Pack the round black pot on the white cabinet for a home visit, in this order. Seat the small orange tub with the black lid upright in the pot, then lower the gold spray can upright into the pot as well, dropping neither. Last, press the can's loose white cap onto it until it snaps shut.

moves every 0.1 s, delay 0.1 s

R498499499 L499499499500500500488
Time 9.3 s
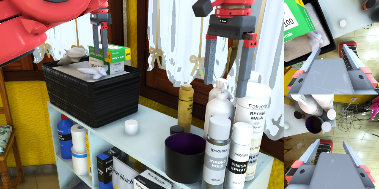C521 R541546373500600500547500412080e503482341 L460549474500600500547500412080e444487429

L504503496
L512511491
Re500499502 L522520483e513519490
L531529477e517524485
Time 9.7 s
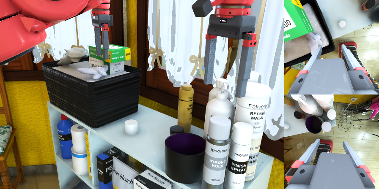C521 R541546373500600500547500412080e503481341 L462550474500600500547500412068e445487428

L537534472
L541537470501500499500
Re501501503 L541534470502501496500e516523477
Re501501503 L539530473504502492500e509528475
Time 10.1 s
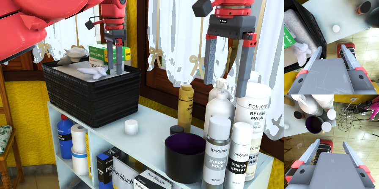C521 R541546373500600500547500412080e503481341 L475563464499600500547500412068e451495422

Re501500503 L535526478504502489500e501537477
L528516489505500489500e493544491
L519510493504501491500e486549505
L511509491503503495500e483546511
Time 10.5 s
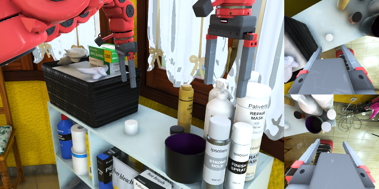C521 R541546373500600500547500412080e503481341 L487571458510599504546499411068e452506415

L507511488501504497500e485536512
L507511489501503497500e488526509
L508508492500502496500e490519510
L508507493501502496500e492516507
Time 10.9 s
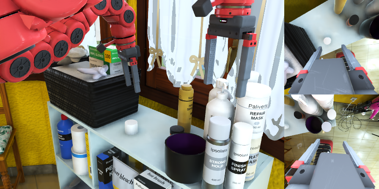C521 R541546373500600500547500412080e503481341 L490575455515599507543500410068e447519418

L508506494501502496500e493515507
L508507493501501496500e493514504
L510508493502501495500e492516505
L521514487504503490500e486526507
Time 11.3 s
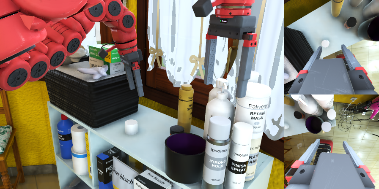C521 R541546373500600500547500412080e503481341 L494577453519598508541499409068e443524420

L532523480506505486500e481541510
L540532473506506482500e481553509
L544534468506507480500
L544533468506506480500
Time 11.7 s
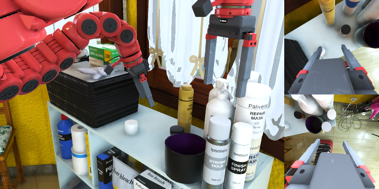C521 R541546373500600500547500412080e503481341 L503584448531594513537500407068e438535422

L543531469506506482500
L536527475505505486500
L528520482504504489500
R498499499 L516512490
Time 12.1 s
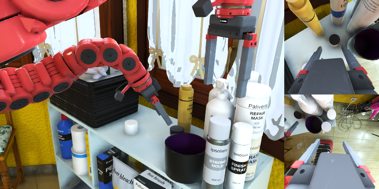C521 R541546373500600500547500412080e503481341 L519596438551585516530500405068e436550417

hold
hold
hold
hold
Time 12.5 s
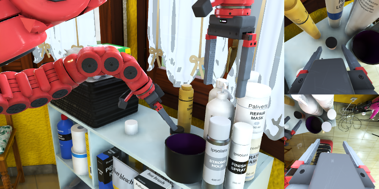C521 R540546373500600500547500412080e503481341 L521598436554582517529500404068e436554415

hold
L499498500
L499497500
hold
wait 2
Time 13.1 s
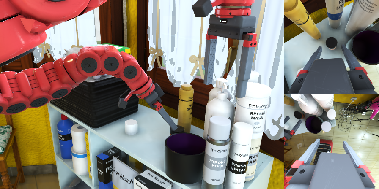C521 R541546373500600500547500412080e503481341 L522598436555582517529500404068e436554415

L504507501
L509516503
L514524504
L515524504
L512522503500499499500
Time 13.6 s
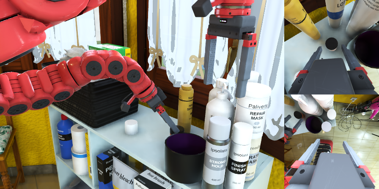C521 R540546373500600500547500412080e503481341 L524602437555582516529500404068e439555413

L509516502
L504509502501499499500
hold
hold
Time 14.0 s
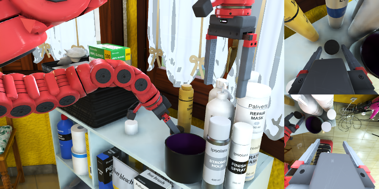C521 R541546373500600500547500412080e503481341 L528609438555582516530499405068e443557410

L500499499500500500460
L500499499500500500460
L500499499500500500460
L499498500500500500460
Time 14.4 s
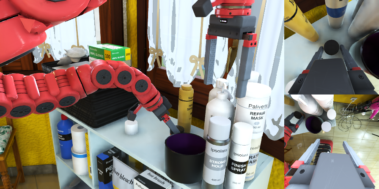C521 R541546373500600500547500412080e503481341 L528610438555582517530500405051e443558410

L499498500500500500490
L499498500500500500490
L499498500500500499490
hold
hold
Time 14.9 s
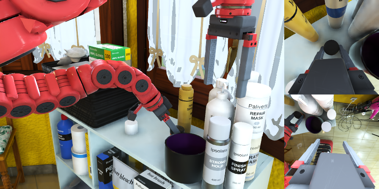C521 R541546373500600500547500412080e503481341 L528610438555582517530500405049e443557410

L499498499500500500500
hold
hold
hold
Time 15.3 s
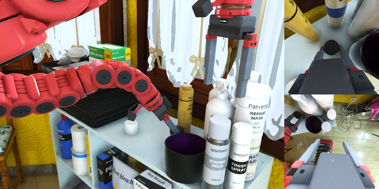C521 R541546373500600500547500412080e503481341 L528609438555582517530500405049e443558410

hold
hold
hold
L498498500
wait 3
L499485499
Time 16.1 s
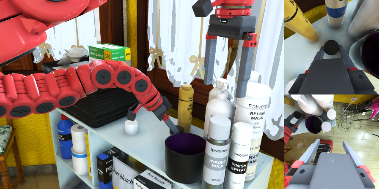C521 R541546373500600500547500412080e503481341 L528609438555582517530500405049e443558410

L498471498
L498454494
L497445490
L499440482
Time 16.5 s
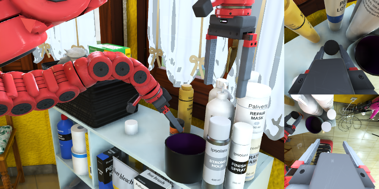C521 R541546373500600500547500412080e503481341 L528602437555582517530500405049e443554411

L502442473
L507454462500499500500
L511468454
L516485447
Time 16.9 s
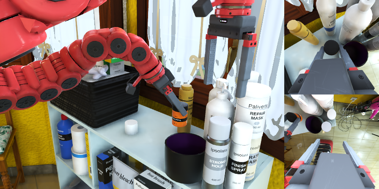C521 R540546373500600500547500412080e503481341 L529582428555581518530500405049e444545411

L518496445
L517503452
L513504463
L507501478
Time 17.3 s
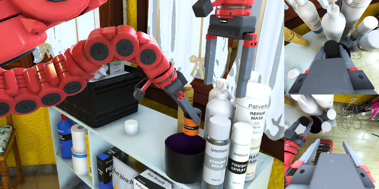C521 R541546373500600500547500412080e503481341 L535581410555582518531500405049e451544399

hold
hold
hold
L500505500499500500500
L500512499e500503497
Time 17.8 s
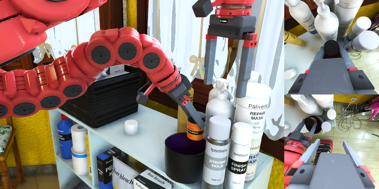C521 R541546373500600500547500412080e503481341 L537582407555582518531500405049e453545394

L500523499
L499532499
L499539501
L498544500
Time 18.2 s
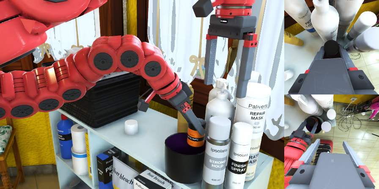C521 R541546373500600500547500412080e503481341 L537587406555582517531500405049e452548394

L498543500
L498539500
L498529499
L498519499
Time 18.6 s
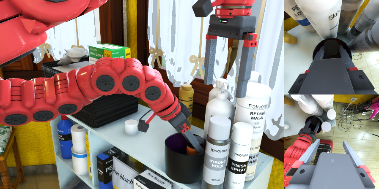C521 R541546373500600500547500412080e503481341 L537603406554582517531499405049e451556392

L498509500
hold
hold
hold
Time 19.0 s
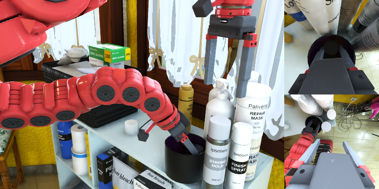C521 R541546373500600500547500412080e503481341 L537608406555582517531500405049e450559391

hold
hold
L499500501
L499501501
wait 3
L499499500
hold
hold
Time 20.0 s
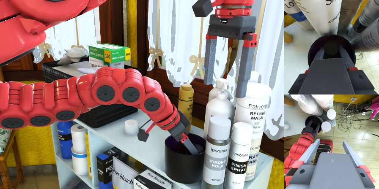C521 R541546373500600500547500412080e503481341 L537608406555582517531500405049e450559391

hold
hold
L499498500
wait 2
L499499500500500500510
L499499500500500500507
hold
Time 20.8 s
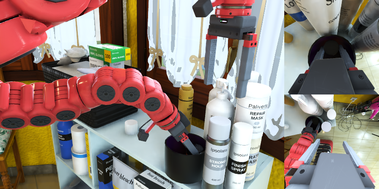C521 R541546373500600500547500412080e503481341 L537608406555582517531500405053e450559391

hold
L497496499
L492488498
L486477497
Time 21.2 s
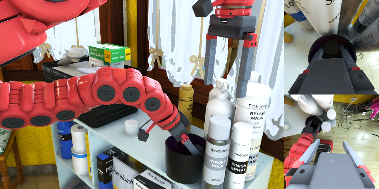C521 R541546373500600500547500412080e503481341 L537608406555582517531500405056e450559391

L481467497
L478461501499499500516
L483460514500499499500
L489463531500499498500
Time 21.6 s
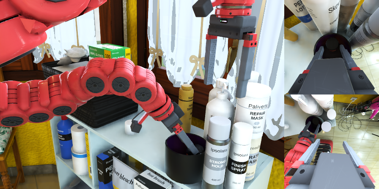C521 R541546373500600500547500412080e503481341 L532599406555582518531500405056e446556396

L493468548501498497500
L497469557501497495500
L499471561502497494500
L500473562502497494500
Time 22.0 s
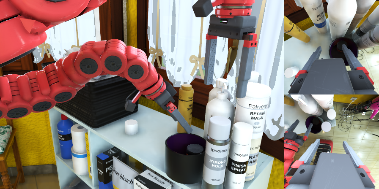C521 R541546373500600500547500412080e503481341 L529588419557580520533500406072e443551405

L499476562503497494500
L500478562503496494500
L500478562503496494500
L501479559502497495500
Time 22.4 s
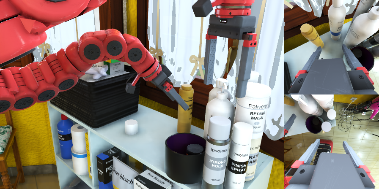C521 R541546373500600500547500412080e503481341 L529580440562575524537499407072e441547414

L499484550502498496500
L499486538
L498491521
L498496509
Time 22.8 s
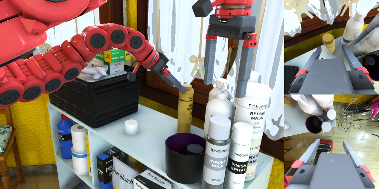C521 R541546373500600500547500412080e503481341 L530574458565572526539499408072e442542420

L499498501
hold
hold
hold
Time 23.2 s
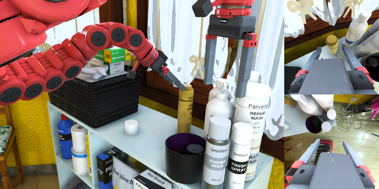C521 R541546373500600500547500412080e503481341 L529573460565571527539500408072e442542421

hold
L499498499
L499497499
hold
L499498499
hold
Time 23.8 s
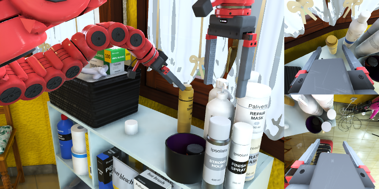C521 R541546373500600500547500412080e503481341 L529573460565571527539500408072e443542421

hold
L500500500
L504507502
L510516504
L516527506500499500500e520504487
L519533507e524504486
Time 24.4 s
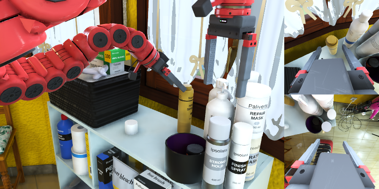C521 R540546373500600500547500412080e503481341 L530574460565571527539500408072e444542420

L520534507501499499500e525504487
L517531507e523502490
L514525505
L509518503
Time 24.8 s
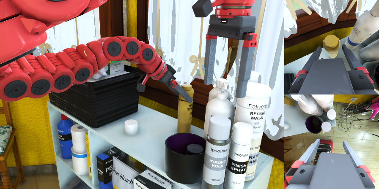C521 R541546373500600500547500412080e503481341 L538587463565571527539499408072e452544417

R498499499
L501503500
hold
L499499500500500500460
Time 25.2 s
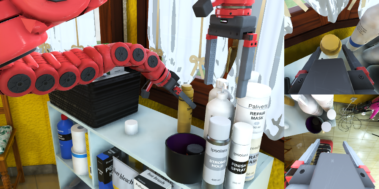C521 R541546373500600500547500412080e503481341 L541592464565571528540500408072e455544416

L499498500500500500460
L499498500500500500460
L499498500500500500460
L499499500500500500490
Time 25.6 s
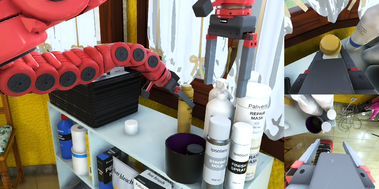C521 R541546373500600500547500412080e503481341 L541592464565571528540500408051e455543416

L499499500500500500490
L498499499500500500490
hold
hold
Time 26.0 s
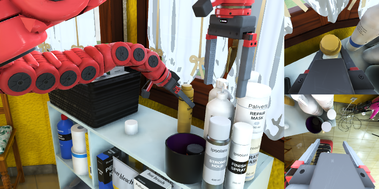C521 R541546373500600500547500412080e503481341 L541592464565571528540500408051e455543416

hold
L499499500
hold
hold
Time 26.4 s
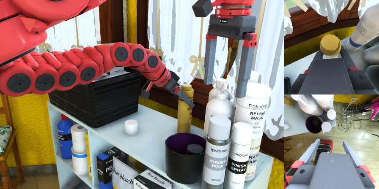C521 R541546373500600500547500412080e503481341 L541592464565571528539500408051e455543416

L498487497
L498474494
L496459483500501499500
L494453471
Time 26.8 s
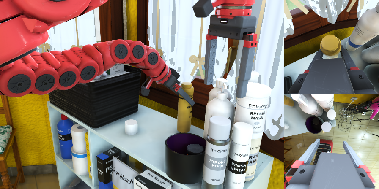C521 R541546373499600500547500412080e503481341 L540589464564571528539500408052e455542415

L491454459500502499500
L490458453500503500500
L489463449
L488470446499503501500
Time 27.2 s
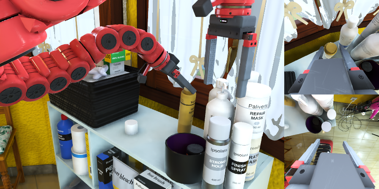C521 R541546373499600500547500412080e503481341 L538572450566570527538501407054e449541413

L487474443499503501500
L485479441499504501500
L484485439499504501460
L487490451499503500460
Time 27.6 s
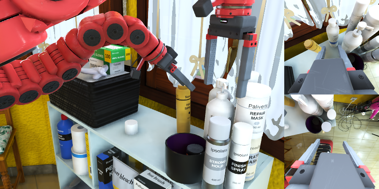C521 R541546373499600500547500412080e503481341 L534565434566570526536501407041e445539411

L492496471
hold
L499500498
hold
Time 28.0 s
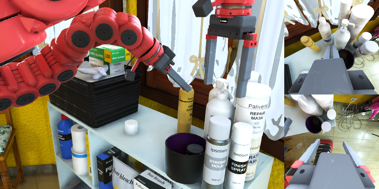C521 R541546373500600500547500412080e503481341 L531562421567570524533500406000e443540409

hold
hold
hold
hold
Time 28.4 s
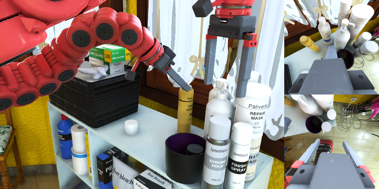C521 R541546373500600500547500412080e503481341 L531563421567570524533500406000e443540409

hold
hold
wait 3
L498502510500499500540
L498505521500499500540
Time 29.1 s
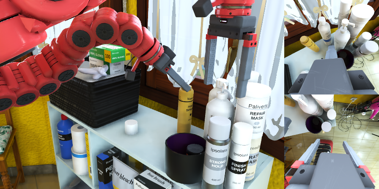C521 R541546373500600500547500412080e503481341 L531563421567570524533500406000e443540409

L497509536500498500540
L496511545500498500540
L495513552500497499540
L495513555500497499527
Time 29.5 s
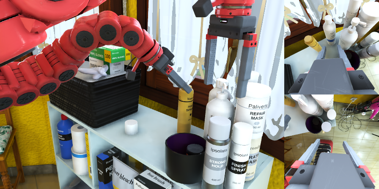C521 R541546373500600500547500412080e503481341 L531565431566571525535500406045e442541412

L495512554500497500500
L495511552500497500500
L496508542501497500500
L497506532
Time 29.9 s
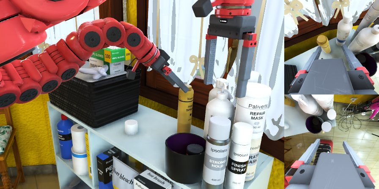C521 R541546373500600500547500412080e503481341 L530570449565571526538499407072e441542418

L498502519
hold
hold
hold
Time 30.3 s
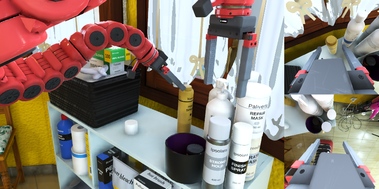C521 R541546373500600500547500412080e503481341 L529572458565571528539500408072e442542420

hold
L505507501
L511517504500500499500
L517528506
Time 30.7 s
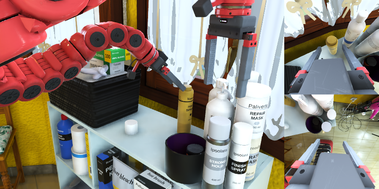C521 R541546373500600500547500412080e503481341 L529573458565571528539500408072e442542420

L519534509
L520534508
L518532507
L514525504
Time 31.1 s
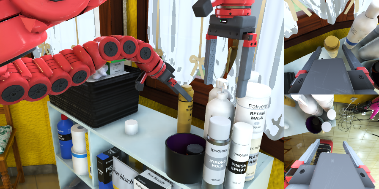C521 R541546373500600500547500412080e503481341 L536584461565571527539499408072e449545417

L511517503
L505509501
hold
L499500500
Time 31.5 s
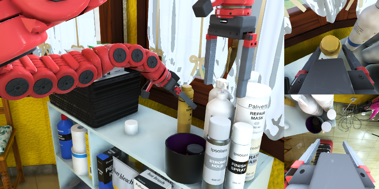C521 R541546373500600500547500412080e503481341 L541591463565571527539500408072e454545415

L499500499500500500460
L499499499500500500460
L499499500500500500460
L499499500500500500460
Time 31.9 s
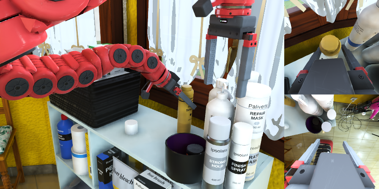C521 R541546373500600500547500412080e503481341 L541592463565570528539500408061e454545415

L499499500500500500460
L499499499500500500490
L499499499500500500490
L499499499500500500490
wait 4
L498485497
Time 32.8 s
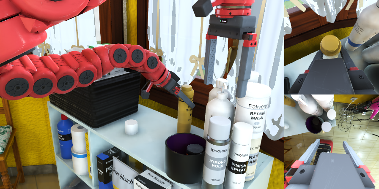C521 R541546373500600500547500412080e503481341 L541592463565570528539500408051e454545415

L497470492e500486496
L495453480
L493446466500501499500
L490448453500502499500
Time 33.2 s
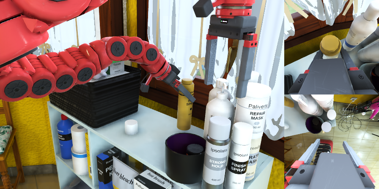C521 R541546373499600500547500412080e503481341 L540583459565571528539500408051e453543414

L489452446500503499500
L488460440500504499500
L487466437500504499500
L486474434500504499500
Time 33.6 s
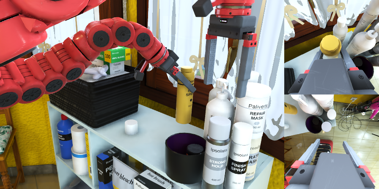C521 R541546373499600500547500412080e503481341 L536568440566570526537500407051e447540412

L484482432
L483489431499503500500
L483496433499503500500
L485501443499503500500
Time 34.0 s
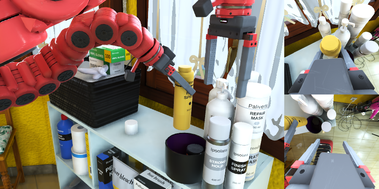C521 R541546373499600500547500412080e503481341 L531563421567570525535501406051e443539408

L489501455
L493501474
L496498486
hold
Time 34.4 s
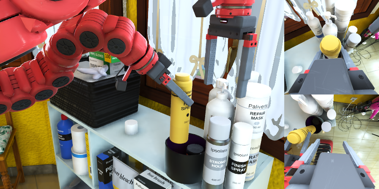C521 R541546373500600500547500412080e503481341 L527564404567571523532500405051e442541403

hold
L499498500
L499499500
L498504500
L497511500501501499500
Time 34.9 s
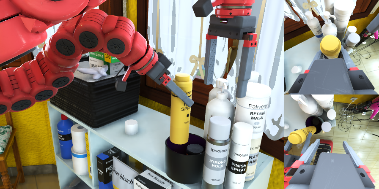C521 R541546373500600500547500412080e503481341 L527564403567571523532500405051e442542403

L497522500
L498531500
L498538500
L498542500
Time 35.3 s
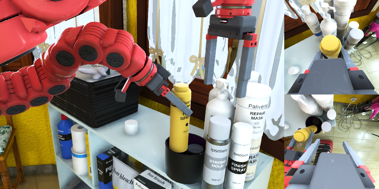C521 R541546373500600500547500412080e503481341 L527571403568570523531500405051e439546403

L498542499
L498538499500500500500
L498528499
L498519499
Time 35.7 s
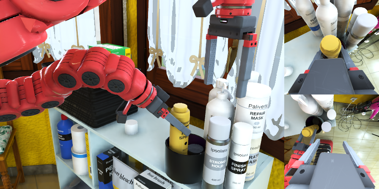C521 R541546373500600500547500412080e503481341 L527585404568570523531500405051e436555402

L499507500
hold
hold
L499500500500500500515
hold
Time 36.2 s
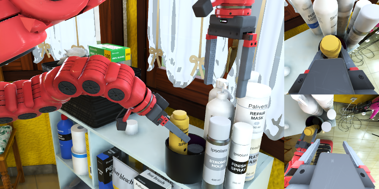C521 R541546373500600500547500412080e503481341 L527590404568570523531500405051e435558401

hold
hold
L497498499
L488493496
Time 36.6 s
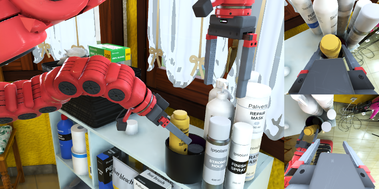C521 R541546373500600500547500412080e503481341 L527591404568570523531500405066e435558401

L477488493
L466484492
L461484494500500501503
L460492509499499503500
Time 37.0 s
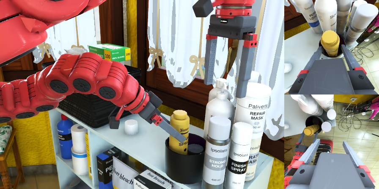C521 R541546373499600500547500412080e503481341 L521587402568570523532500405066e431558403

L462502525498498505500
L465512542496497507500
L468516551496496508500e476499531
L470519556496496510500
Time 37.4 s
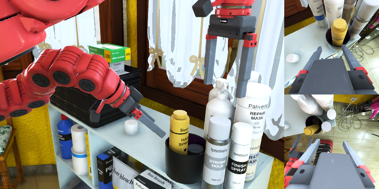C521 R541546373500600500547500412080e503481341 L508587408565573523533500406069e422558409

L471519558496495510500
L472520558495495511500
L472520558495495511500
L473520558496495511500
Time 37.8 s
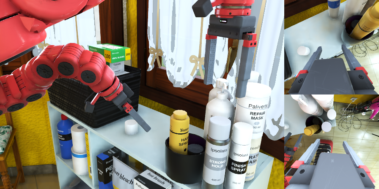C521 R541546373500600500547500412080e503481341 L498594427555581522538499408069e416558420

L474519558497495510500
L475518557497495509500
L476516555497496508500
L480513546498497506500
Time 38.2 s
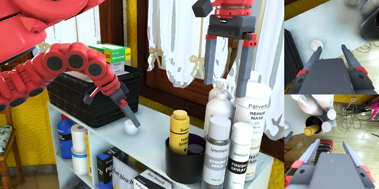C521 R541546373500600500547500412080e503481341 L490600444544587520543499410069e413557427

L485511535
L491506520
hold
hold
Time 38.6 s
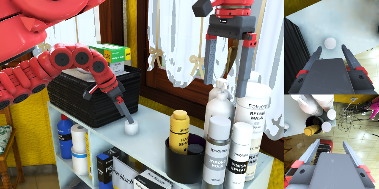C521 R541546373500600500547500412080e503481341 L484606460538591518546499411069e412556432

hold
hold
hold
hold
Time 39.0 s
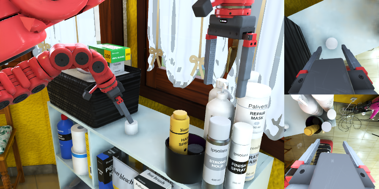C521 R541546373500600500547500412080e503481341 L484606461538591519546500411069e412556432

L500499499
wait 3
L503507501
L506516503
L509524505
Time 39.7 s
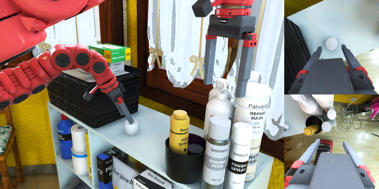C521 R540546373500600500547500412080e503481341 L485607461538590519545500411069e413557431

L509525505
L509521504
L506516503
L503509501
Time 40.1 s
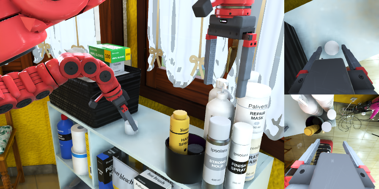C521 R541546373500600500547500412080e503481341 L488615463538591519546499411069e417560430

L501503500501500500500
hold
L500499499500500500460
L500499500500500500460
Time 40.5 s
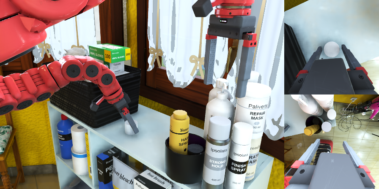C521 R541546373500600500547500412080e503481341 L488617463538591519545500411069e418562429

L500498500500500500460
L499498500500500500460
L499498499500500500490
L499499499500500500490
L499499499500500500490
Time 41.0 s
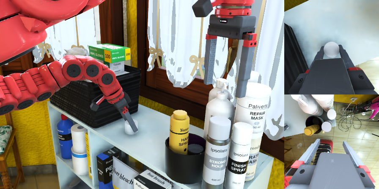C521 R541546373500600500547500412080e503481341 L489617463537591519545500411047e418561429

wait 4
L501485497
L504471492
L509455483500501500500
L515448474500502500500e516471499
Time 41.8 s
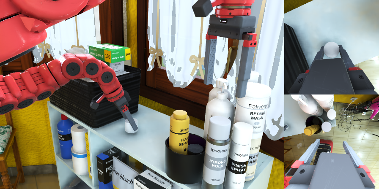C521 R541546373500600500547500412080e503481341 L489614463538591519546500411047e418560429

L519445467500503500500
L522446462500504501500
L523447460499504501500e529468490
L524449458499504501500e532465486
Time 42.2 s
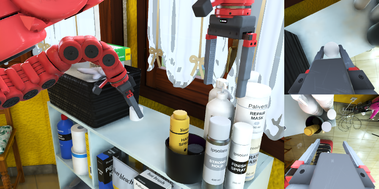C521 R541546373500600500547500412080e503481341 L495596453539590519543501410047e423551428

L526450456499504501500
L526453453500504500500
L528455451500504500500
L528460449500504500500
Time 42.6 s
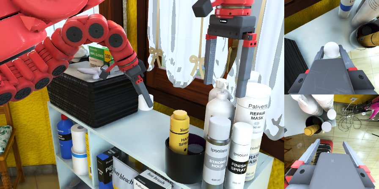C521 R541546373500600500547500412080e503481341 L502582441539591517540500408047e433540423

R498499499 L530464447500504501500
L531469446500504500500
L532475444500504500500
L531482445
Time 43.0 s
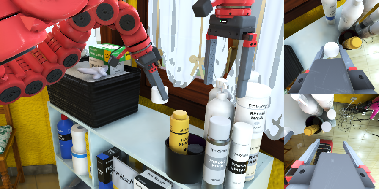C521 R541546373500600500547500412080e503481341 L513569424539591515535500406047e445531412

R498499499 L526491452501502500500
L520498463501501500500
L511501478
L505500489
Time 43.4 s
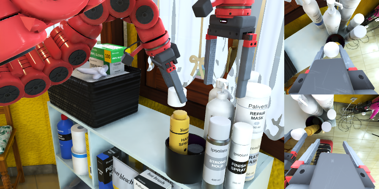C521 R541546373500600500547500412080e503481341 L524564406539591513532500405047e455527396

hold
hold
hold
hold
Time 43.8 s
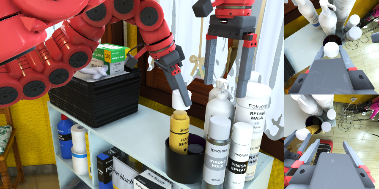C521 R541546373500600500547500412080e503481341 L526564403539591514532500405047e457527393

hold
L498498501
hold
hold
L498499501
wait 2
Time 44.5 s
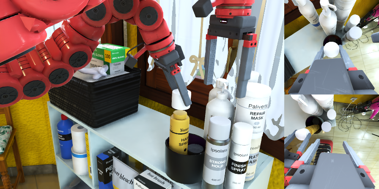C521 R541546373500600500547500412080e503481341 L525564403539591514532500405047e456527394

hold
L498503500
L498508500500500499500
L498512500
L499512500
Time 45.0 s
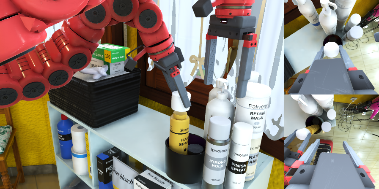C521 R541546373500600500547500412080e503481341 L525566403540591514532500405047e456528394

L499513499
L498513499
L498513500
L498512500
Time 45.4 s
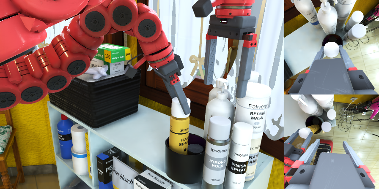C521 R541546373500600500547500412080e503481341 L525571403540591514532500405047e455532395

L498508500
hold
hold
L500507501
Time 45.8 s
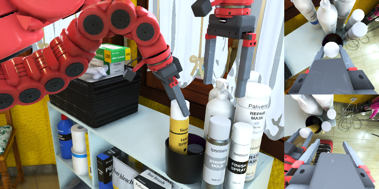C521 R540546373500600500547500412080e503481341 L525572403541590514532500405047e454533396

Le498501497
hold
hold
hold
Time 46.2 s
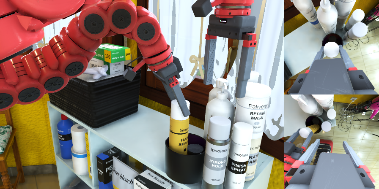C521 R540546373500600500547500412080e503481341 L525572403541590513532500405047e454532395

L500503500
L499500500
L499497500
L499495500
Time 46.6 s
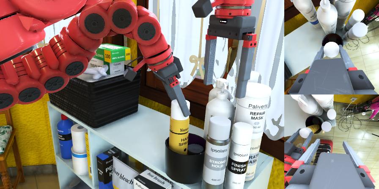C521 R540546373500600500547500412080e503481341 L525572403540591513532500405047e454532395

L499494500
hold
hold
hold
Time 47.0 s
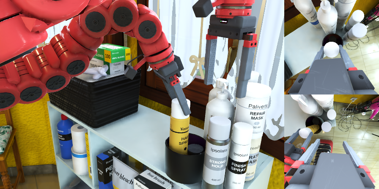C521 R541546373500600500547500412080e503481341 L525571403540591513532500405047e454531395

hold
L498501500
L498503500500500500519
hold
hold
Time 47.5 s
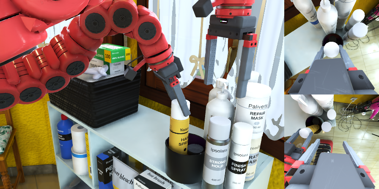C521 R541546373500600500547500412080e503481341 L525572403540591514532500405047e454532395

hold
hold
hold
L498497500
L496487499
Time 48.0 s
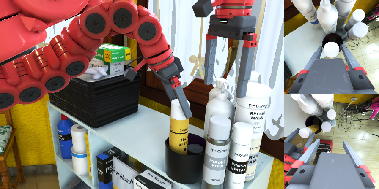C521 R541546373500600500547500412080e503481341 L525572403540591513532500405066e454532395

L495473499
L497458499e506470489
L500451501e508460477
L501453501e509459470
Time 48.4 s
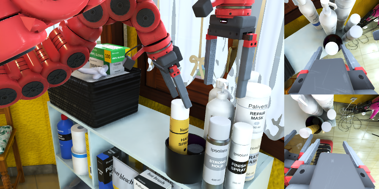C521 R541546373500600500547500412080e503481341 L525563403540591513532500405066e455527395

L501462500e509465469
R498499499 L499476499500500500500e507478479
hold
hold
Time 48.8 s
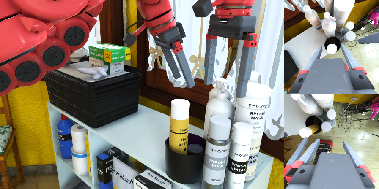C521 R541546373500600500547500412080e503481341 L525551403540591513531499405066e457515386

hold
hold
hold
hold
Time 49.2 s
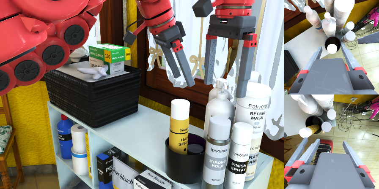C521 R541546373500600500547500412080e503481341 L525550403540591513532500405066e457514385

hold
hold
hold
hold
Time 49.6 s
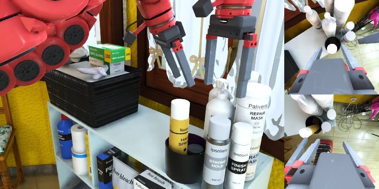C521 R541546373500600500547500412080e503481341 L525550403540591513532500405066e457514385

done
